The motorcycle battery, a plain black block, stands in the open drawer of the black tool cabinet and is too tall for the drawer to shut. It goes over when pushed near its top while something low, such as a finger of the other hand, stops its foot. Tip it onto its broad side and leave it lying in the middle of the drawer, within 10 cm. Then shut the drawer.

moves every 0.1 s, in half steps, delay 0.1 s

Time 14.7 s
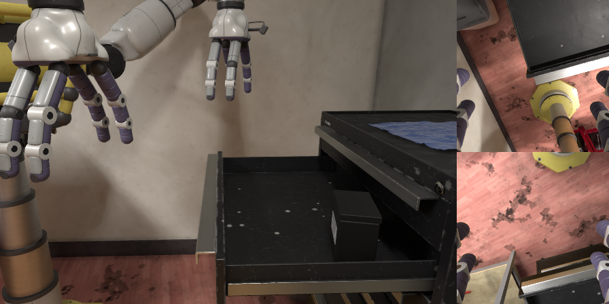C516 R430537392500600500527500596202t529383735i529616735m471616735r471384735e342473316 L503522507500600500473500404202t529617735i529383734m471383734r471617734e466426619

hold
L503502494500498500500
L506506485500496500500
L515512466500490500500
L524520445500484500500
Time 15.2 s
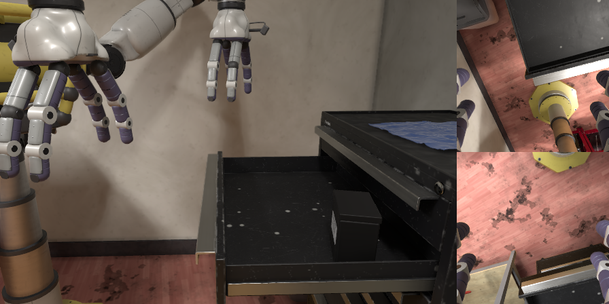C516 R430537392500600500527500596202t529383735i529616735m471616735r471384735e342473316 L504522505500600500475500403202t529617735i529383734m471383734r471617734e466425617

L531526426498478500500
L537532413498474500500
L540534407496472497500
L543534403496470497500
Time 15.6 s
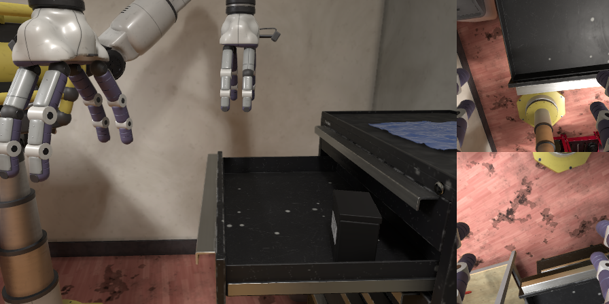C516 R430537392500600500527500596202t529383735i529616735m471616735r471384735e342473316 L509527492499600501489501401202t529617735i529383734m471383734r471617734e471418600

L540532405494472497500e539502415
L542532405494472497500e560540434
L544536405492472497500e564552439
L545538403494472497500e564560439
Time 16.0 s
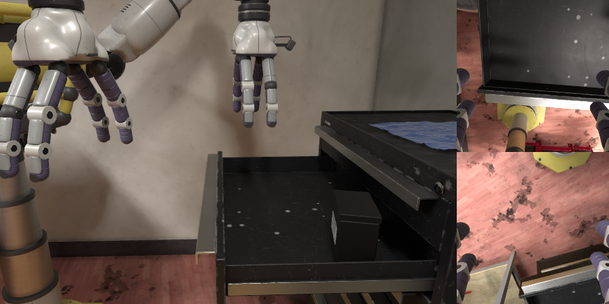C516 R430537392500600500527500596202t529383735i529616735m471616735r471384735e342473316 L519535470500600501513501401202t529617735i529383734m471383734r471617734e480417579

L540534405494472497500e561568440
L540532405494472497500e557570440
L544534405492472497500e541548429
L542534405494472497500e522524418
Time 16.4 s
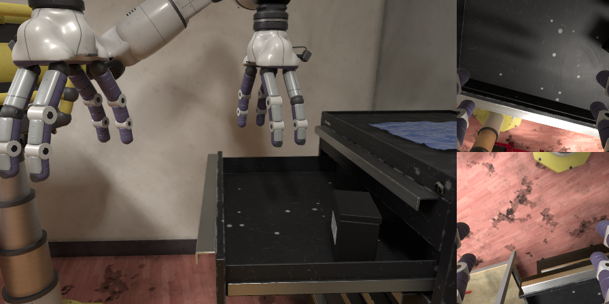C516 R430537392500600500527500596202t529383735i529616735m471616735r471384735e342473316 L528542450500600500533500406202t529617735i529383734m471383735r471617734e493430562

L540534405495472495500e522532418
L542534405495472495500e522542420
L541534413495474495500e515538425
L536528418494476497500e516544434
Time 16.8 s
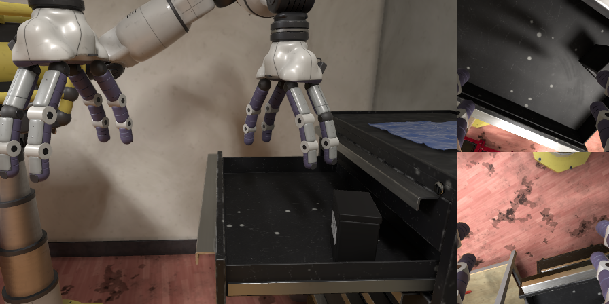C516 R430537392500600500527500596202t529383735i529616735m471616735r471384735e342473316 L536549431501600499551499414202t529617735i529383734m471383735r471617734e498437543

L527520437495482495500e518548458
L520514461495488495500e519544481
L511508479e514528500
L505500493496498497500
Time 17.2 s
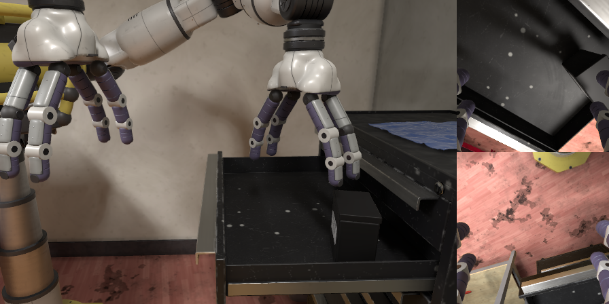C516 R430537392500600500527500596202t529383735i529616735m471616735r471384735e342473316 L541554420502600498561497421202t529617735i529383735m471383735r471617734e501446531

hold
hold
L502502500
L505514495e505514497
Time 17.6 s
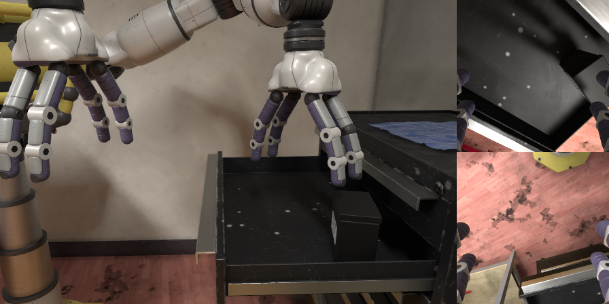C516 R430537392500600500527500596202t529383735i529616735m471616735r471384735e342473316 L542554419502600497562496421202t529617735i529383734m471383735r471617734e502448532

L510528489e511530492
L512540486e514540488
L510538485e512536488
L505536491e509530491
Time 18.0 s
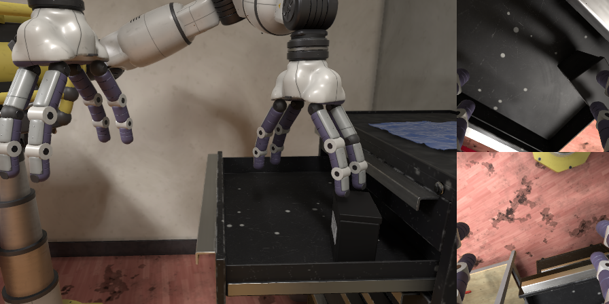C516 R430537392500600500527500596202t529383735i529616735m471616735r471384735e342473316 L544559417502600497561496421202t529617735i529383735m471383735r471617734e504453530

L503534494
L500534500
L499538504
L492532511507498505500t500498501r500498501
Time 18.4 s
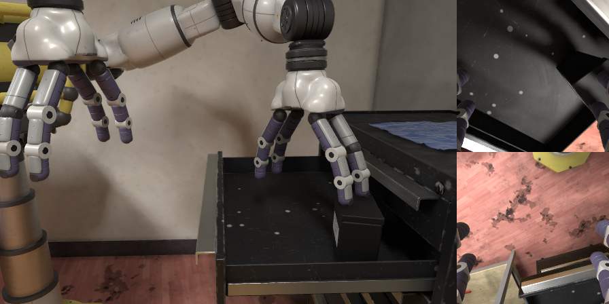C516 R430537392500600500527500596202t529383735i529616735m471616735r471384735e342473316 L544563415505600494561492422202t530619734i529383735m471383735r471619734e505456530

L483522520513498510500
L467512532520496515500t500495502r500495502
L451504543523492520500t500491504r500491504e499506482
L439506554521492519500t500489504r500488505
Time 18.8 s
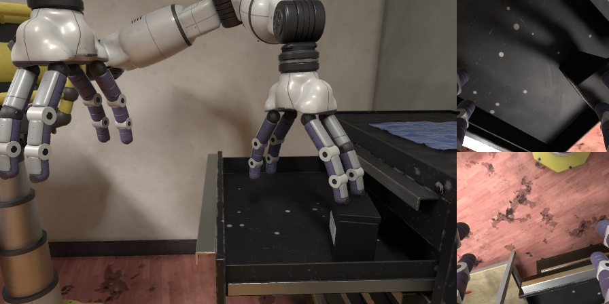C516 R430537391500600500527500596202t529383735i529616735m471616735r471384735e342473316 L540564419504600495563493423202t530624732i529383735m471383735r471625731e505455534

L437512555518492517500t500488504r500487505
L439516558516492515500t500487504r500487505
L437518557514492512500t500487505r500487505
L439520558514492512500r500487505e501502518
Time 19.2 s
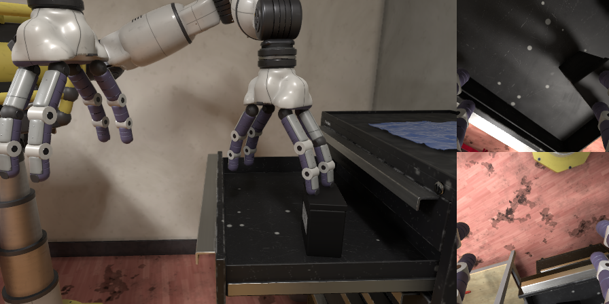C516 R430537392500600500527500596202t529383735i529616735m471616735r471384735e342473316 L528562428502600498568497427202t530619733i529383735m471383735r471620733e505451541

L439520558514492514500t500489504r500488504e503506519
L439520558516492516500r500488504e503506519
L439520558516492516500e502504516
L439522558514492516500e502506514
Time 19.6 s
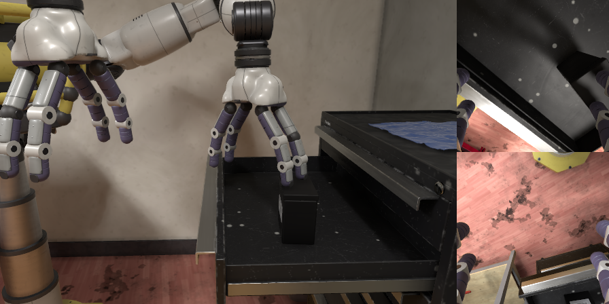C516 R430537392500600500527500596202t529383735i529616735m471616735r471384735e342473316 L516562438503600497572496431202t530616735i529383735m471383735r471616735e504448552

R502502500 L439522560514492516500e502506516
R505504505498494500500 L439520560516490516500e502504514
R510510512498486498500 L441520556516490516500r500491503
R519518521497474495500 L455522544t500492503
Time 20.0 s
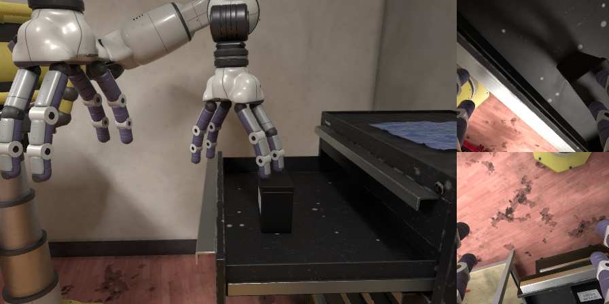C516 R430538392501600500526500597202t529383735i529616735m471616735r471384735e342473316 L505562446503600497576496435202t529616735i529383735m471383735r471616735e502446562

R526526532495464493500 L471518532514496516500r500492503
R534532541493454491500 L485506518513498518500
R538538546494448489500 L494488511t500493502r500493503
R540538546494446489500 L497468506t500494502e501498482
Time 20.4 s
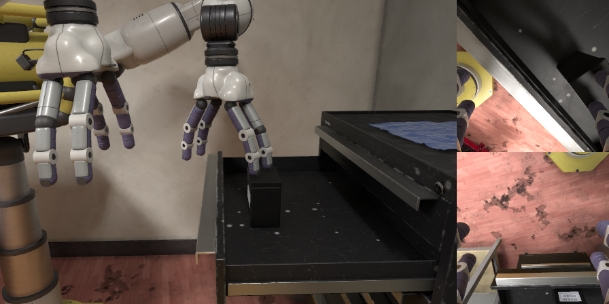C516 R436543399506600497496503600202t529383735i529616735m471616735r471384735e347476319 L498561452502600498578498438202t529614736i529383735m471383735r471614736e501445567

R539540548494444487500 L499450504t500497501r500496502e498494490
R539538548494446487500 L511448510508496515500t500504499r500504499
R539540548496444487500 L526450518507490521500t500507498r500507497
R540540546496444487500 L546446531508482529500t500506498r500507497
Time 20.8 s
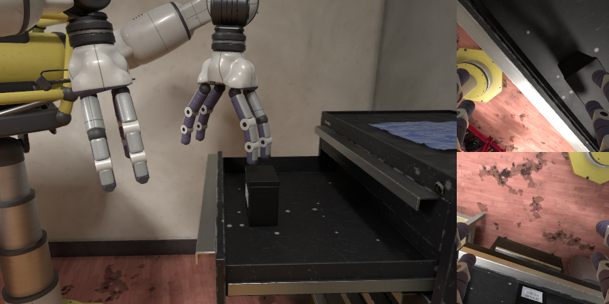C516 R445551409514599496457509590202t529383735i529616735m471616735r471384735e354480324 L499551454493600503579507439202t529612737i529383735m471383735r471611737e500444567

R540540546496446487500 L559434541509478538500
R539538548496444485500 L564424548508476542500e510524516
R542538547494444485500 L568430548508476542500
R540542544494444487500 L568460546508476540500e508512489
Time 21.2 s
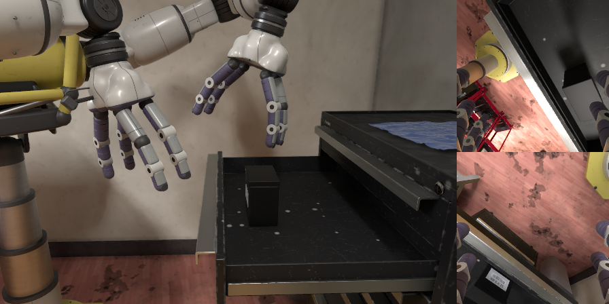C516 R453559419522598500426517566202t529383735i529616735m471616735r471384735e359486328 L509537462467594504582531452202t529616735i529383735m471383735r471616735e501447571

R540542544496444487500 L567496542510476540500e507504467
R542540543498446488500 L547550525511476538500e515518454
R545540539496446485500 L525588506511478538500e524544447
R542538530496452487500 L509602495509480534500e524548445
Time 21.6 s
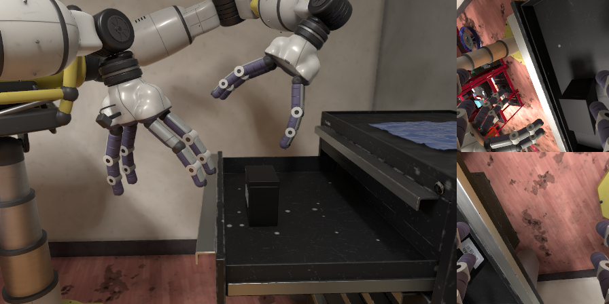C516 R462567428527596506408524530202t529383735i529616735m471616735r471384735e363492332 L519539469441581500576556468202t529616735i529383735m471383735r471617735e504451567

R537532522498458488500 L503590492508482527500e519544452
R527522510499470492500 L503562494506486517500e515536470
R518516503501482492500 L500540498502490510500e510528487
R510506498501492494500 L502518500
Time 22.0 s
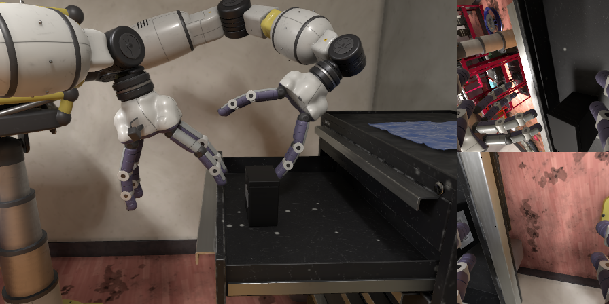C516 R469573433530595511405530503202t529383735i529616735m471616735r471384735e366497334 L519554467426567497566572479202t529616735i529383735m471383735r471617735e508461556

R502502498
hold
R500502500
hold
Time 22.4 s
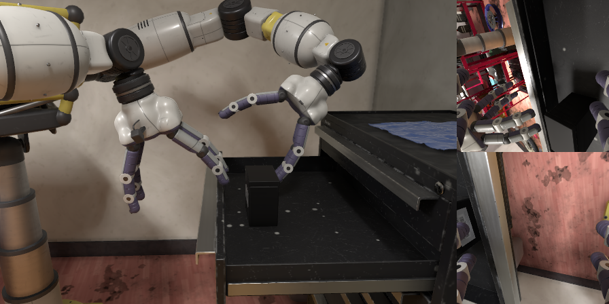C516 R470574432532594512405532501202t529383735i529616735m471616735r471384735e365498333 L519556467426567495566572480202t529616735i529383735m471383735r471617735e509463556

hold
R506504503 L497514495
R511510506500502500500 L496528489
R519516505 L495540477
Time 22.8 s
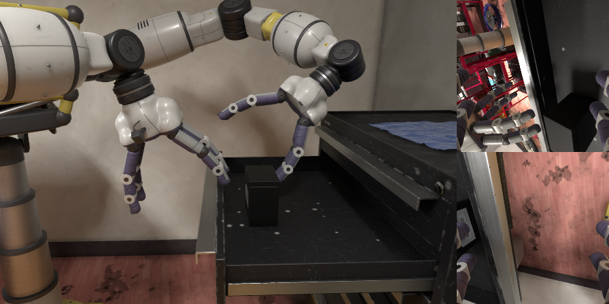C516 R470574433532594512405532501202t529383735i529616735m471616735r471384735e365498334 L519557467426567495566572480202t529616735i529383735m471383735r471617735e509463556

R524518502 L495540465
R526516500 L492530456
R528516502 L493522452e501504450
R528512502 L498512459e497492455
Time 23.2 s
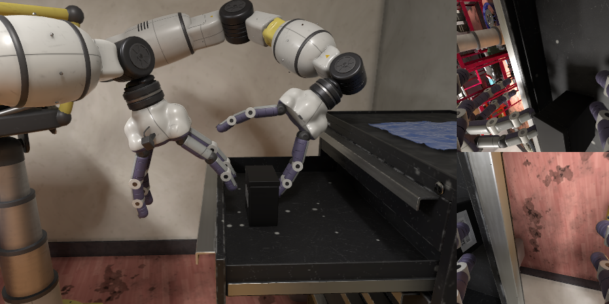C516 R474577433531594512405531502202t529383735i529616735m471616735r471384735e368500337 L518564461425566496566573480202t529616735i529383735m471383735r471617735e510466549

R526508500 L497506467e495488463
R527502498 L499500482
R524500502
R524492502
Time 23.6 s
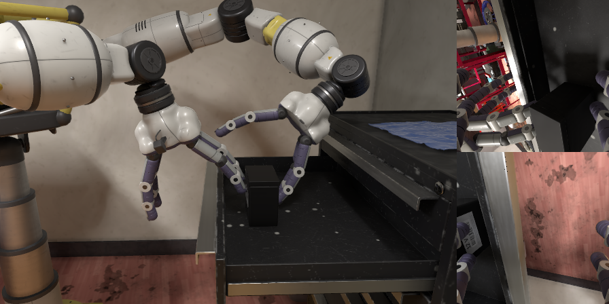C516 R481579433531594512405531502202t529383735i529616735m471616735r471384735e370501340 L517566454426567496566572480202t529616735i529383735m471383735r471617735e509465541

R524486504500502498500
R524482502502504500500 L502500500
R522484503t500498499r500496499 L504502501
R522484503500504498500t500497499r500494498 L506502501500502502500r500496501
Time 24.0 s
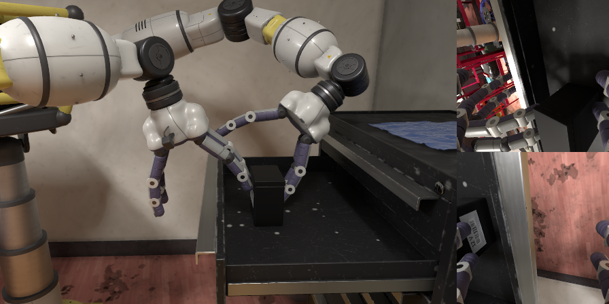C516 R484577434531594513405531503202t529386735i529616735m471616735r471387736e372501343 L518565454426567495567572480202t529616735i529383735m471383735r471620733e509465542

R521484505t500496499r500492497 L506502501r500495502
R522484503500504498500t500495498r500490496 L504502499r500494503e499502480
R521486505502504498500t500495498r500489496 L504502499r500492504e497498479
R521488505502504498500t500495498r500489496 L506502499r500491504e497500477
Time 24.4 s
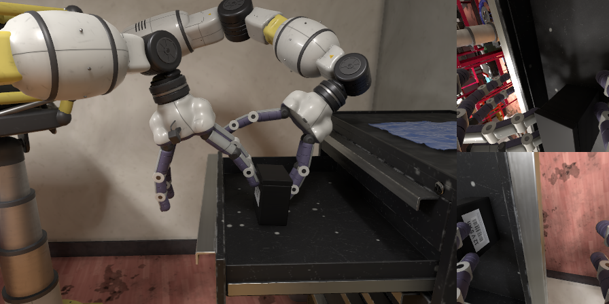C516 R488575435531594512405530505202t530385735i529616735m471616735r471388736e374499346 L520565454427568495567571480202t529617735i529383735m471383735r471622732e509465541

R521488505500504498500r500489496 L508502503r500491504e498504484
R520490503500504498500r500490496 L506500515r500491503
R518492503t500499500r500491496 L502494531r500491503
R516494500t500502501 L503484551r500490503
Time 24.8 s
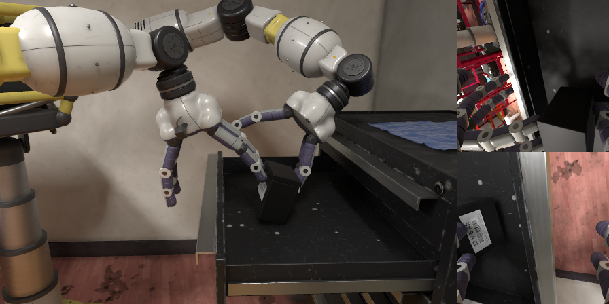C516 R492572435531594512405530508202t530380733i529616735m471616735r471382734e376498349 L521566455426567495567572479202t529617735i529383735m471383735r471620734e509464539

R518496501t500503501 L505468561
R524496500r500495498 L510444556r500487504
R528494500r500496498 L510424544r500488504
R530494500 L512412530r500487504
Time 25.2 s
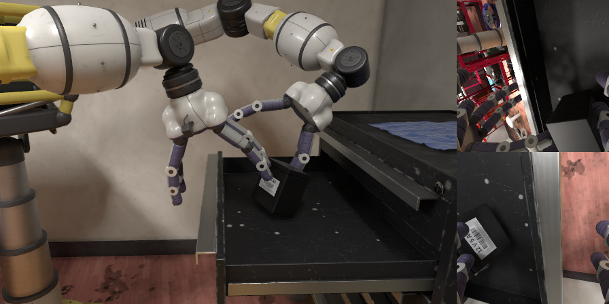C516 R497571436531594513405531508202t530383734i529616735m471616735r471381734e378498351 L523558467426567495566572480202t529617735i529383735m471383735r471620733e508460548

R528496500r500495498 L511410520
R521498505 L508420511r500483506
R515496508 L503436505r500482506
R507496507r500492497 L500464498r500482506
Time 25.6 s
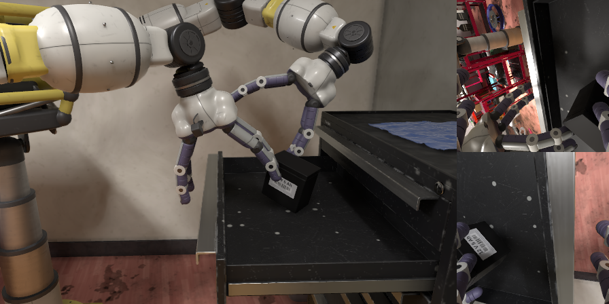C516 R501571435531594512405530511202t530383734i529616735m471616735r471384735e380498355 L526543472426567495567572483202t529617735i529383735m471383735r471619733e506453553

Rr500492497 L499484494r500484506
L497494493r500486505
R499498508r500492497 Lr500488504
hold
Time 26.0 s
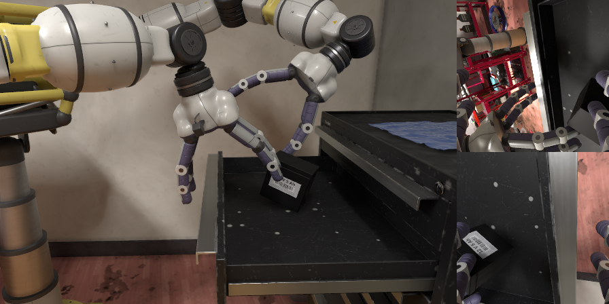C516 R502570435531594512405530511202t530383734i529616735m471616735r471383735e380497356 L526541472425567497566573483202t529616735i529383735m471383735r471613736e505452552

Lr500491503
Lr500492502
Lr500494502
R499498510 Lr500495501
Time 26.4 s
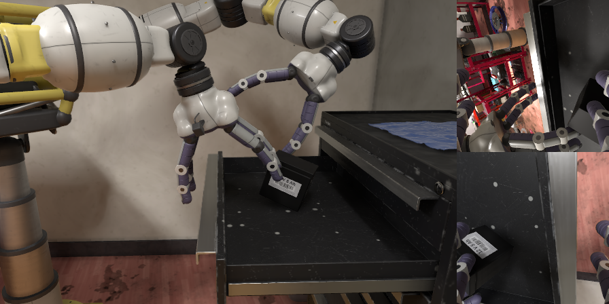C516 R502570435531594511405530512202t530383734i529616735m471616735r471382734e381497356 L525540472425566497566573483202t529616735i529383735m471383735r471612736e505452552

R492502513r500494497 L490498499
R483506518 L481504503r500496501
R474512522 L472510510e498500540
R468518526r500494498 L466514511r500494502
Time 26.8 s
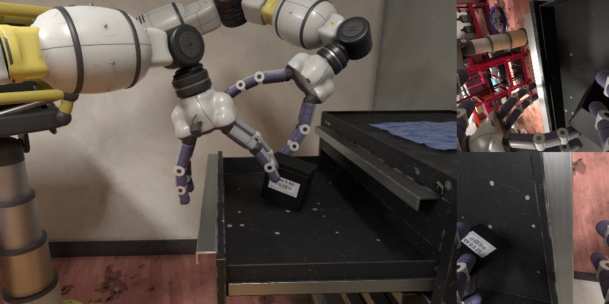C516 R500572436531594511405530512202t530383734i529616735m471616735r471383734e380498355 L523542474425566497566573483202t529616735i529383735m471383735r471615735e505451554

R468522524 L466516511r500495502
R473522518 L475516508
R481516507 L496516512
R488514498r500497499 L520518515
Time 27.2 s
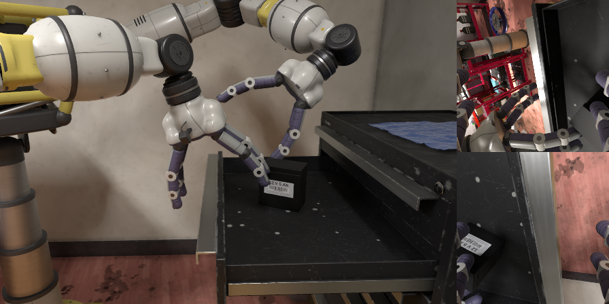C516 R495576439532594511406531512202t530383734i529616735m471616735r471379733e379500353 L518546477426567497566573483202t529616735i529383735m471383735r471616735e504451560

Rr500501500 L545520499r500496501
R499506496r500502501 L556518476r500503499
R494502499r500504502 L538512459r500505498
R488502502500496500500r500504502 L511508455r500505498
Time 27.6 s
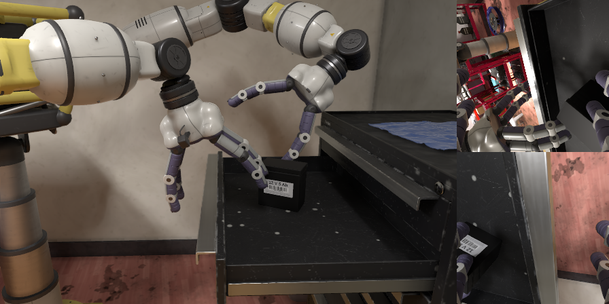C516 R494578438532594512405531509202t530383734i529616735m471616735r471379733e378501351 L527549475425566495566573480202t529616735i529383735m471383735r471612736e506455557

R481500507 L494504459r500503499
R477502507498496500500r500502500 L488502456r500504499
R475504508498494500500 L484502455r500504499
R474504510 L478502456r500504499
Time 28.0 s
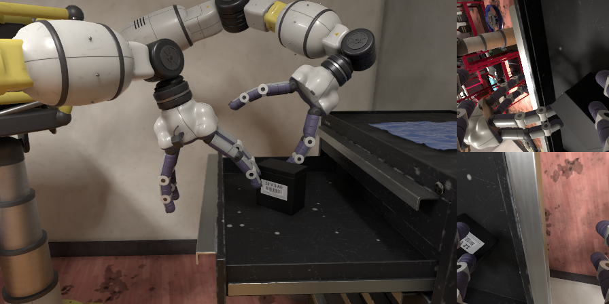C516 R490578439533594512406532507202t530383734i529616735m471616735r471384735e376501349 L526549467426567496567572481202t529616735i529383735m471383735r471615735e507456548

R472504510500494502500 L472504457r500503499
R472504510500494502500 L466504459
R474504510498494502500 L461504460e500502484
R476504509498494502500r500498499 L459502462e500504486
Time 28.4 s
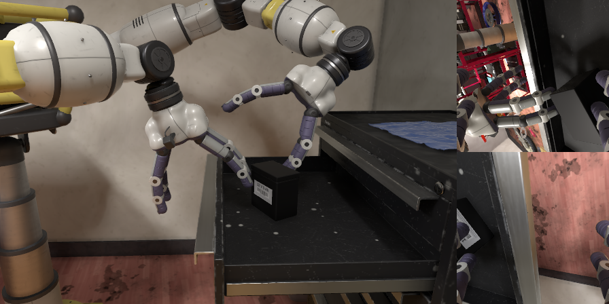C516 R484579441533594512405532504202t530383734i529616735m471616735r471385735e375501346 L521549459427568495568571480202t529617735i529383735m471383735r471619734e506455544

R483502508 L466504471
R488502502r500497499 L477504480r500498501
R496500501r500498500 L493502491r500497501
R498500502r500500501 L508506499r500497501
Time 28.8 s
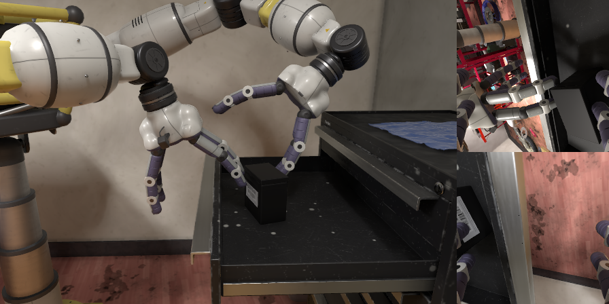C516 R481579442532594512405532502202t530383734i529616735m471616735r471383734e374501345 L516549454427568496568571480202t529617735i529383735m471383735r471619734e506453543

R498500502r500501501 L514520512r500497501
R494500499 L512534526
L507548537r500499500
L502554539
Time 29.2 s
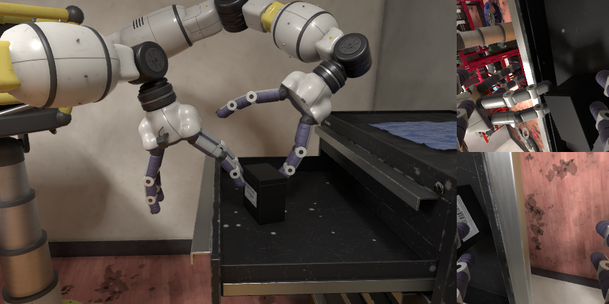C516 R480579442532594512405532502202t530383734i529616735m471616735r471383735e374501345 L518553456426567496566572479202t529617735i529383735m471383735r471617735e507457542

L501546533r500501500
L500532526r500501500
R500500500 L498514512
hold
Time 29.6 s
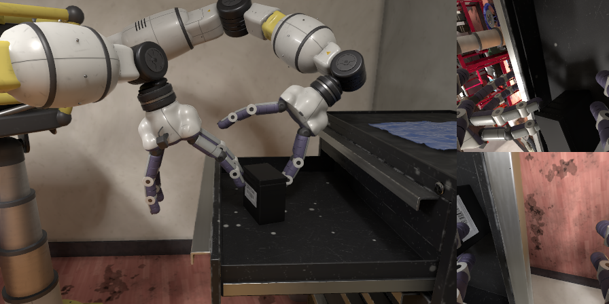C516 R480579442532594512405532502202t530383734i529616735m471616735r471383735e374501345 L518563463425566496566573479202t529617735i529383735m471383735r471617734e508460547

hold
hold
R498498490500494502500 L498500498500498500500
R495496477499488504500 L497502495500494500500
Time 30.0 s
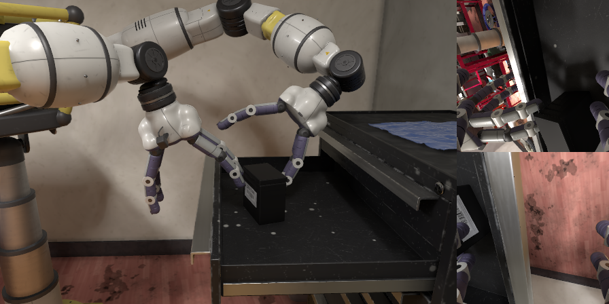C516 R480579442531594512405531502202t530383734i529616735m471616735r471383735e374501345 L518563463426567496566572479202t529617735i529383735m471383735r471617734e508460547

R496492457501482506500 L493504491500492500500
R502490448501478508500 L490504488500490500500
R514490445501476510500 L488504488500490500500
R525494451501476510500 L490504488500488500500
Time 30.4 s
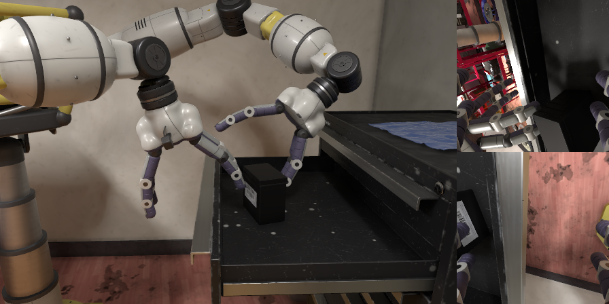C516 R479578434525595516404527488202t530383734i529616735m471616735r471383735e371501341 L516563461426567492567572484202t529617735i529383735m471383735r471617734e508459549

R530494462499482508500 L491504491500490500500
R526494476499488504500 L493502493498492500500
R523490493r500498499 L494500497
R524486504498502500500
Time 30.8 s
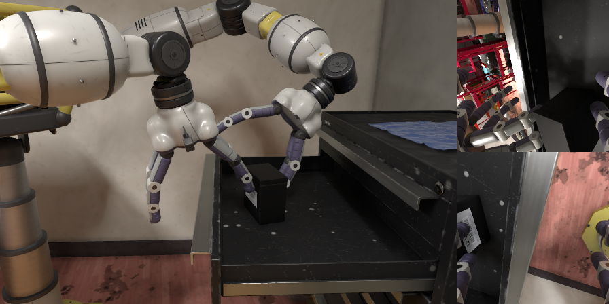C516 R484576427517597520406522476202t529384735i529616735m471616735r471385736e373502343 L515564459427567487568572488202t529617735i529383735m471383735r471617734e508458551

R523482509498506500500 L504502501500500500500
R523480511r500495498 L506502501
R523480511500506498500t500496499r500493497 L506502501r500497501
R523482511r500491496 L506504503r500496502
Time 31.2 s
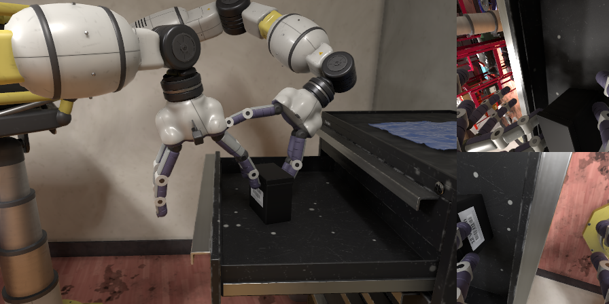C516 R488573428516597519405520477202t530386735i529616735m471616735r471389737e376500348 L516564459428568486569571488202t529617735i529383735m471383735r471620733e507458552

R524484514500506498500r500490496 L508504503r500495502
R524486514t500496499r500489496 L508506503r500494503
R524486514500504498500r500488496 L508506503r500493503
R523488511500504498500t500496499r500488496 L508506503r500492503
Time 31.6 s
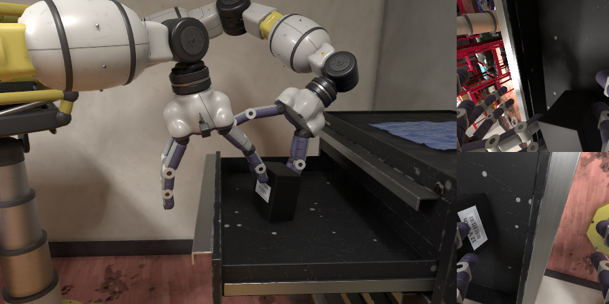C516 R492570430517597519404520481202t530383735i529616735m471616735r471386736e378498352 L518565460428568486569571488202t529617735i529383735m471383735r471620733e508459552

R523490509t500498499r500490496 L506508503
R523492507t500501500r500491496 L506508503r500492503
R521494507t500503500r500494497 L507504505
R521496507 L510500514
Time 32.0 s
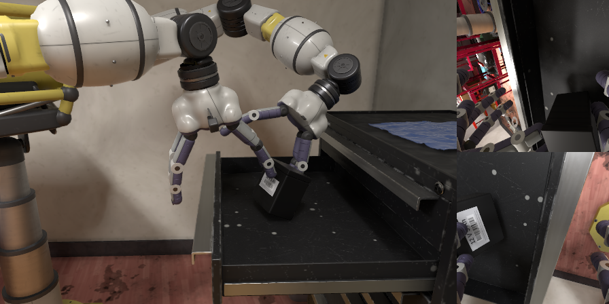C516 R497568432517597519404520482202t530381734i529616735m471616735r471378733e381496357 L520566461428568486569571488202t529617735i529383735m471383735r471617734e508460551

R519496505t500501500r500499499 L511492538r500494502e502506527
R521496505r500501500 L509480562
R521496507r500505502 L508456570
R519498507r500505503 L503436561r500498501
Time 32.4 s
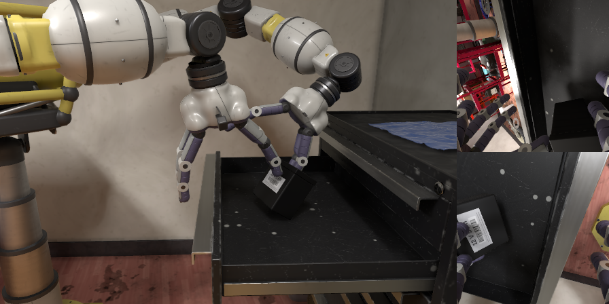C516 R501567434517597519404520482202t530383734i529616735m471616735r471378732e383496361 L522563469427567487568572488202t529617735i529383735m471383735r471613736e508461556

R514498502r500505503 L498418542r500501500
R508500503 L492412527r500504499
Rr500502500 L486422514r500504498
L485438508
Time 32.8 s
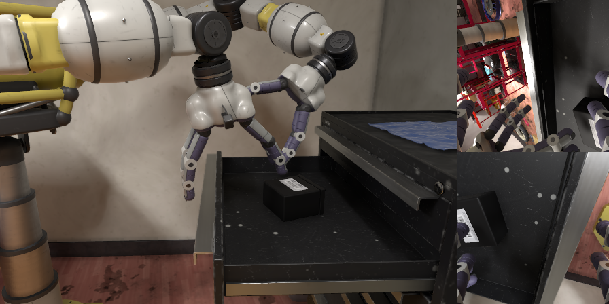C516 R504567434517597519404520482202t530383734i529616735m471616735r471383735e385495365 L521547477427567486569572488202t529616735i529383735m471383735r471614736e504453568

L489466504r500502499
hold
R500500498
hold
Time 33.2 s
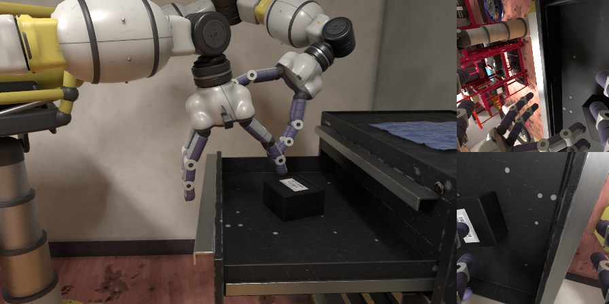C516 R504567434518597518404521482202t530383734i529616735m471616735r471384734e385495365 L520541478427567487569572488202t529616735i529383735m471383735r471617734e502449570

hold
hold
R486504496503500496500 L495494505
R471510490503502490500 L488486510
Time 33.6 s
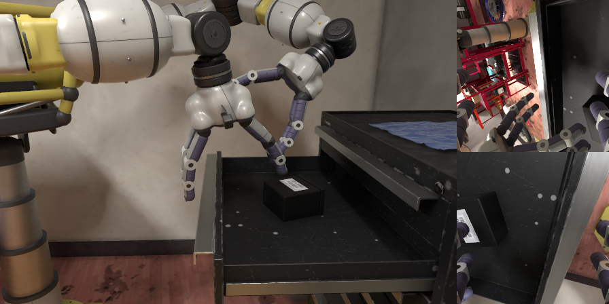C516 R504567434518597518404521482202t530383734i529616735m471616735r471384734e385495364 L520541478427567487568572488202t529616735i529383735m471383735r471617734e502449570

R447518478506502485500 L479472517
R429522471509502481500e425576380 L472464524e485488544
R418526468511502477500e407624377 L472462526
R410532464514502476500e396622384 L474466526
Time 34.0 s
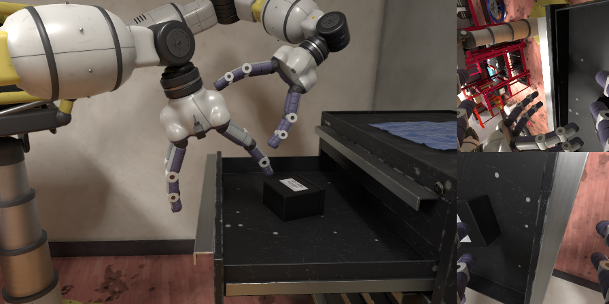C516 R495570431529594520407532484202t530383734i529616735m471616735r471384734e375502346 L516536482427567487568572488202t529616735i529383735m471383735r471617734e500447576

R405536462514500476500e383596388 L476468523
R401536461514500476500 L481476517
R402538463516502476500 L491486509
R402544463516502476500 L497496504
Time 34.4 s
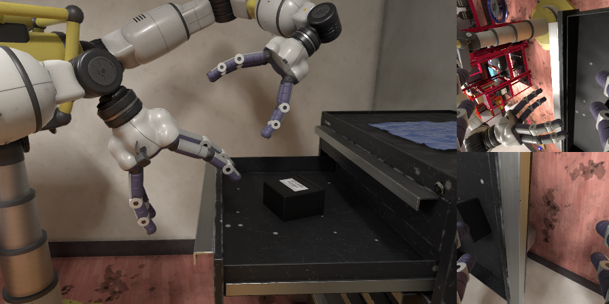C516 R475576423550582527416554490202t530383734i529616735m471616735r471384734e351523323 L511530486427567486569571488202t529616735i529383735m471383735r471617734e497445584

R406552464514500476500
R414560469514500476500
R429572475514502476500
R458578486511502477500e386592493
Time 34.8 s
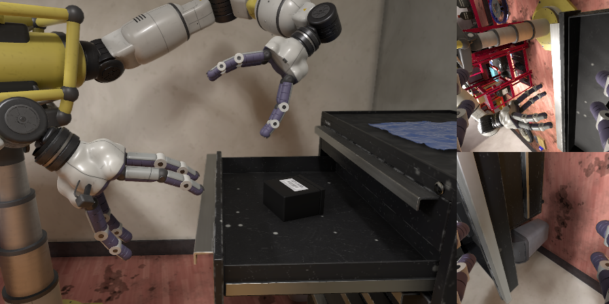C516 R457586416565568533428570497202t530383734i529617735m471617735r471384734e321541309 L510529487427567486568572488202t529616735i529383735m471383735r471617734e497445585

R484570496509502483500e424574507
R502548502506500489500e460548510 L502502500
R510526501505500495500
R518510501 L500500500
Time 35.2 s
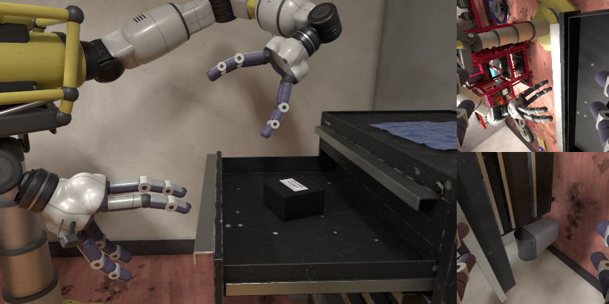C516 R454598415573558536437578502202t530383734i529617735m471617735r471384734e303557309 L510529487427567487568572488202t529616735i529383735m471383735r471617734e497445584

R522502499
R524500500
R526500500
R531500498
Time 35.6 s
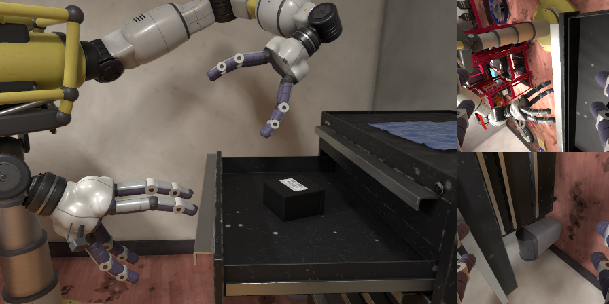C516 R458598415573558537437578503202t530383734i529617735m471617735r471384734e306558310 L510529487427567487568572488202t529616735i529383735m471383735r471617734e497445584

R546502501
R577500501e564488520
R601500503e583480524
R611500502e593474530
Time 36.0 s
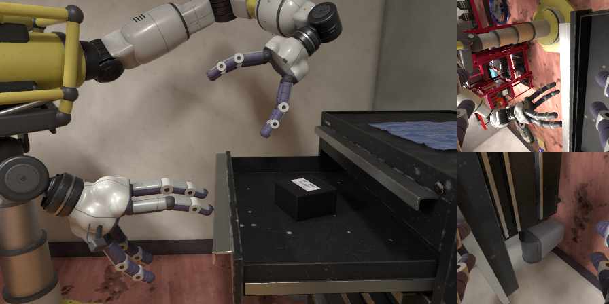C516 R470598415574557537438579503202t529385735i529617735m471617735r471384734e312558313 L510529487427567487568572488202t529616735i529383735m471383735r471617734e497445584

R609500502t501497500e590476534
R603500501e584476535
R603500501498502500500e579478538
R605500501
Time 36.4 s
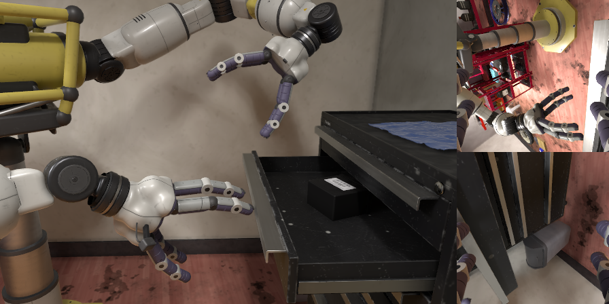C516 R492599416573557537437578503202t530383735i529617735m471617735r471384734e330553319 L510529487427567487568572488202t529616735i529383735m471383735r471617734e497445584

R605498501t500499499
R605498501
R605500501
R605500501t500498499
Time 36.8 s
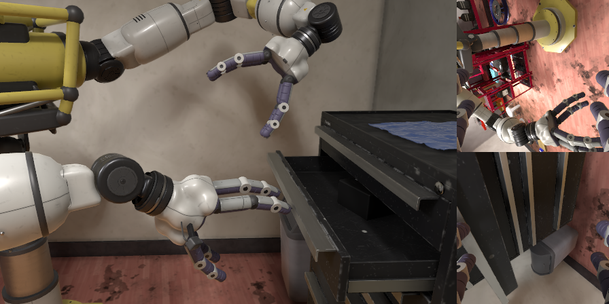C516 R513598417573557537437578502202t529384735i529617735m471617735r471384734e346549329 L510529487427567487568572488202t529616735i529383735m471383735r471617734e497445584

R605500501e577474566
R605500501
R599500501
R589500501t501497499
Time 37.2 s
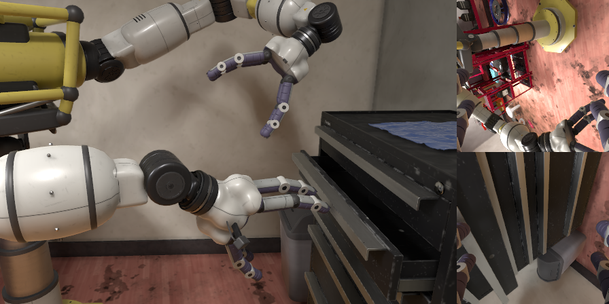C516 R535598417573557538437578502202t529383734i529617735m471617735r471384734e362544342 L510529487427567487568572488202t529616735i529383735m471383735r471617734e497445584

R573500501
R548500501e536482544
R531502498t499500500e523480524
R521500495t499501501
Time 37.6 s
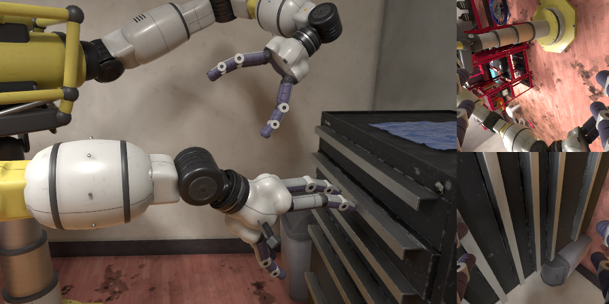C516 R547598418572558538437578502202t530382734i529617735m471617735r471384734e373541356 L511529487427567487568572488202t529616735i529383735m471383735r471617734e497445584

R518502499t500501501
R518500499t500501501
R514500500t501501500
hold
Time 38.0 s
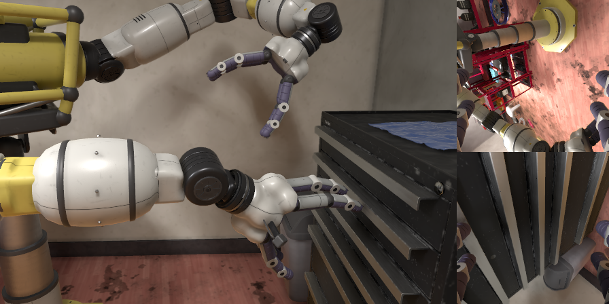C516 R551598417574556536439579503202t528386736i529617735m471617735r471384734e375540359 L510529487427567487568572487202t529616735i529383735m471383735r471617734e497445584

hold
Rt501496498
R504504499t501495498
R498502500t502494498
R486500498t502494498
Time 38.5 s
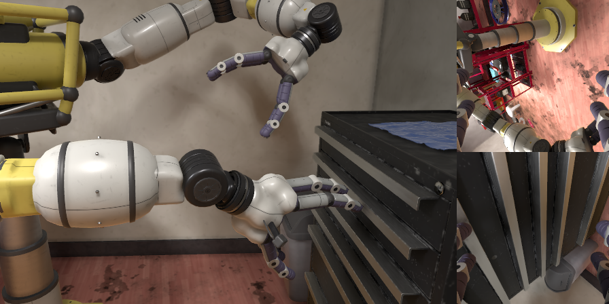C516 R552598417575555536440580503202t529387735i529617735m471617735r471384734e375540359 L510529487427567487568572488202t529616735i529383735m471383735r471617734e497445584

R466494497t501494498
R438490497t500499500
R421488498t499502501
R419490498
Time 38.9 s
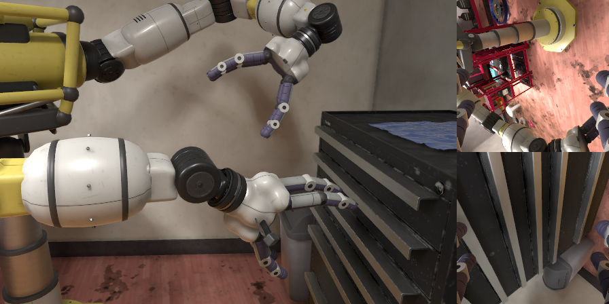C516 R546597417574557535438579503202t530380733i529617735m471617735r471384734e371539352 L511529487427567487568572488202t529616735i529383735m471383735r471617734e497445584

R431492500
R449494503
R469496502
R486500502
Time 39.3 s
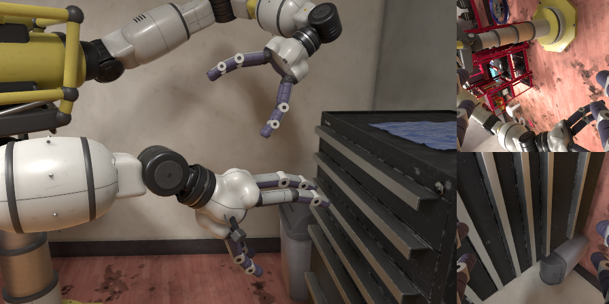C516 R532595417575557535439579503202t530382734i529617735m471617735r471384734e362539339 L510529487427567487568572488202t529616735i529383735m471383735r471617734e497445584

hold
hold
hold
hold
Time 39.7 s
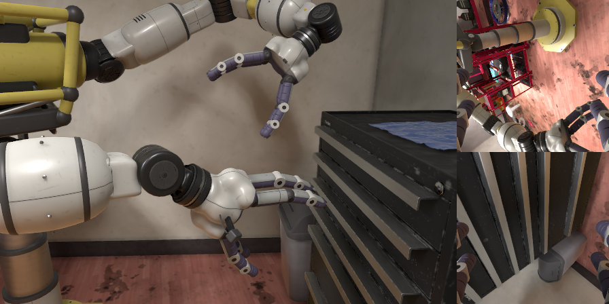C516 R530595417574557536438578503202t530382734i529617735m471617735r471384734e361540338 L510529487427567487568572488202t529616735i529383735m471383735r471617734e497445584

hold
hold
hold
hold
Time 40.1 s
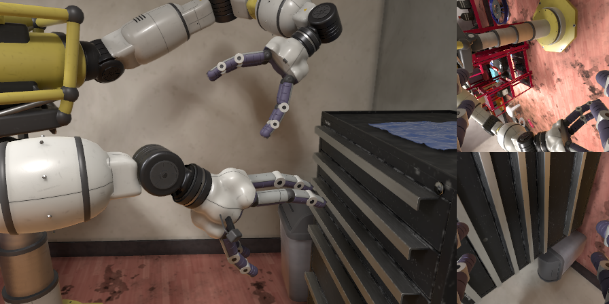C516 R530595417573557536438578503202t530382734i529617735m471617735r471384734e361539338 L510529487427567487568572488202t529616735i529383735m471383735r471617734e497445584

hold
hold
hold
hold
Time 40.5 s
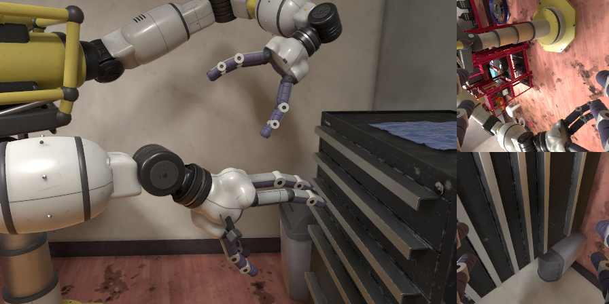C516 R530595417573557536438578503202t530382734i529617735m471617735r471384734e361539338 L510529487427567487568572488202t529616735i529383735m471383735r471617734e497445584

done
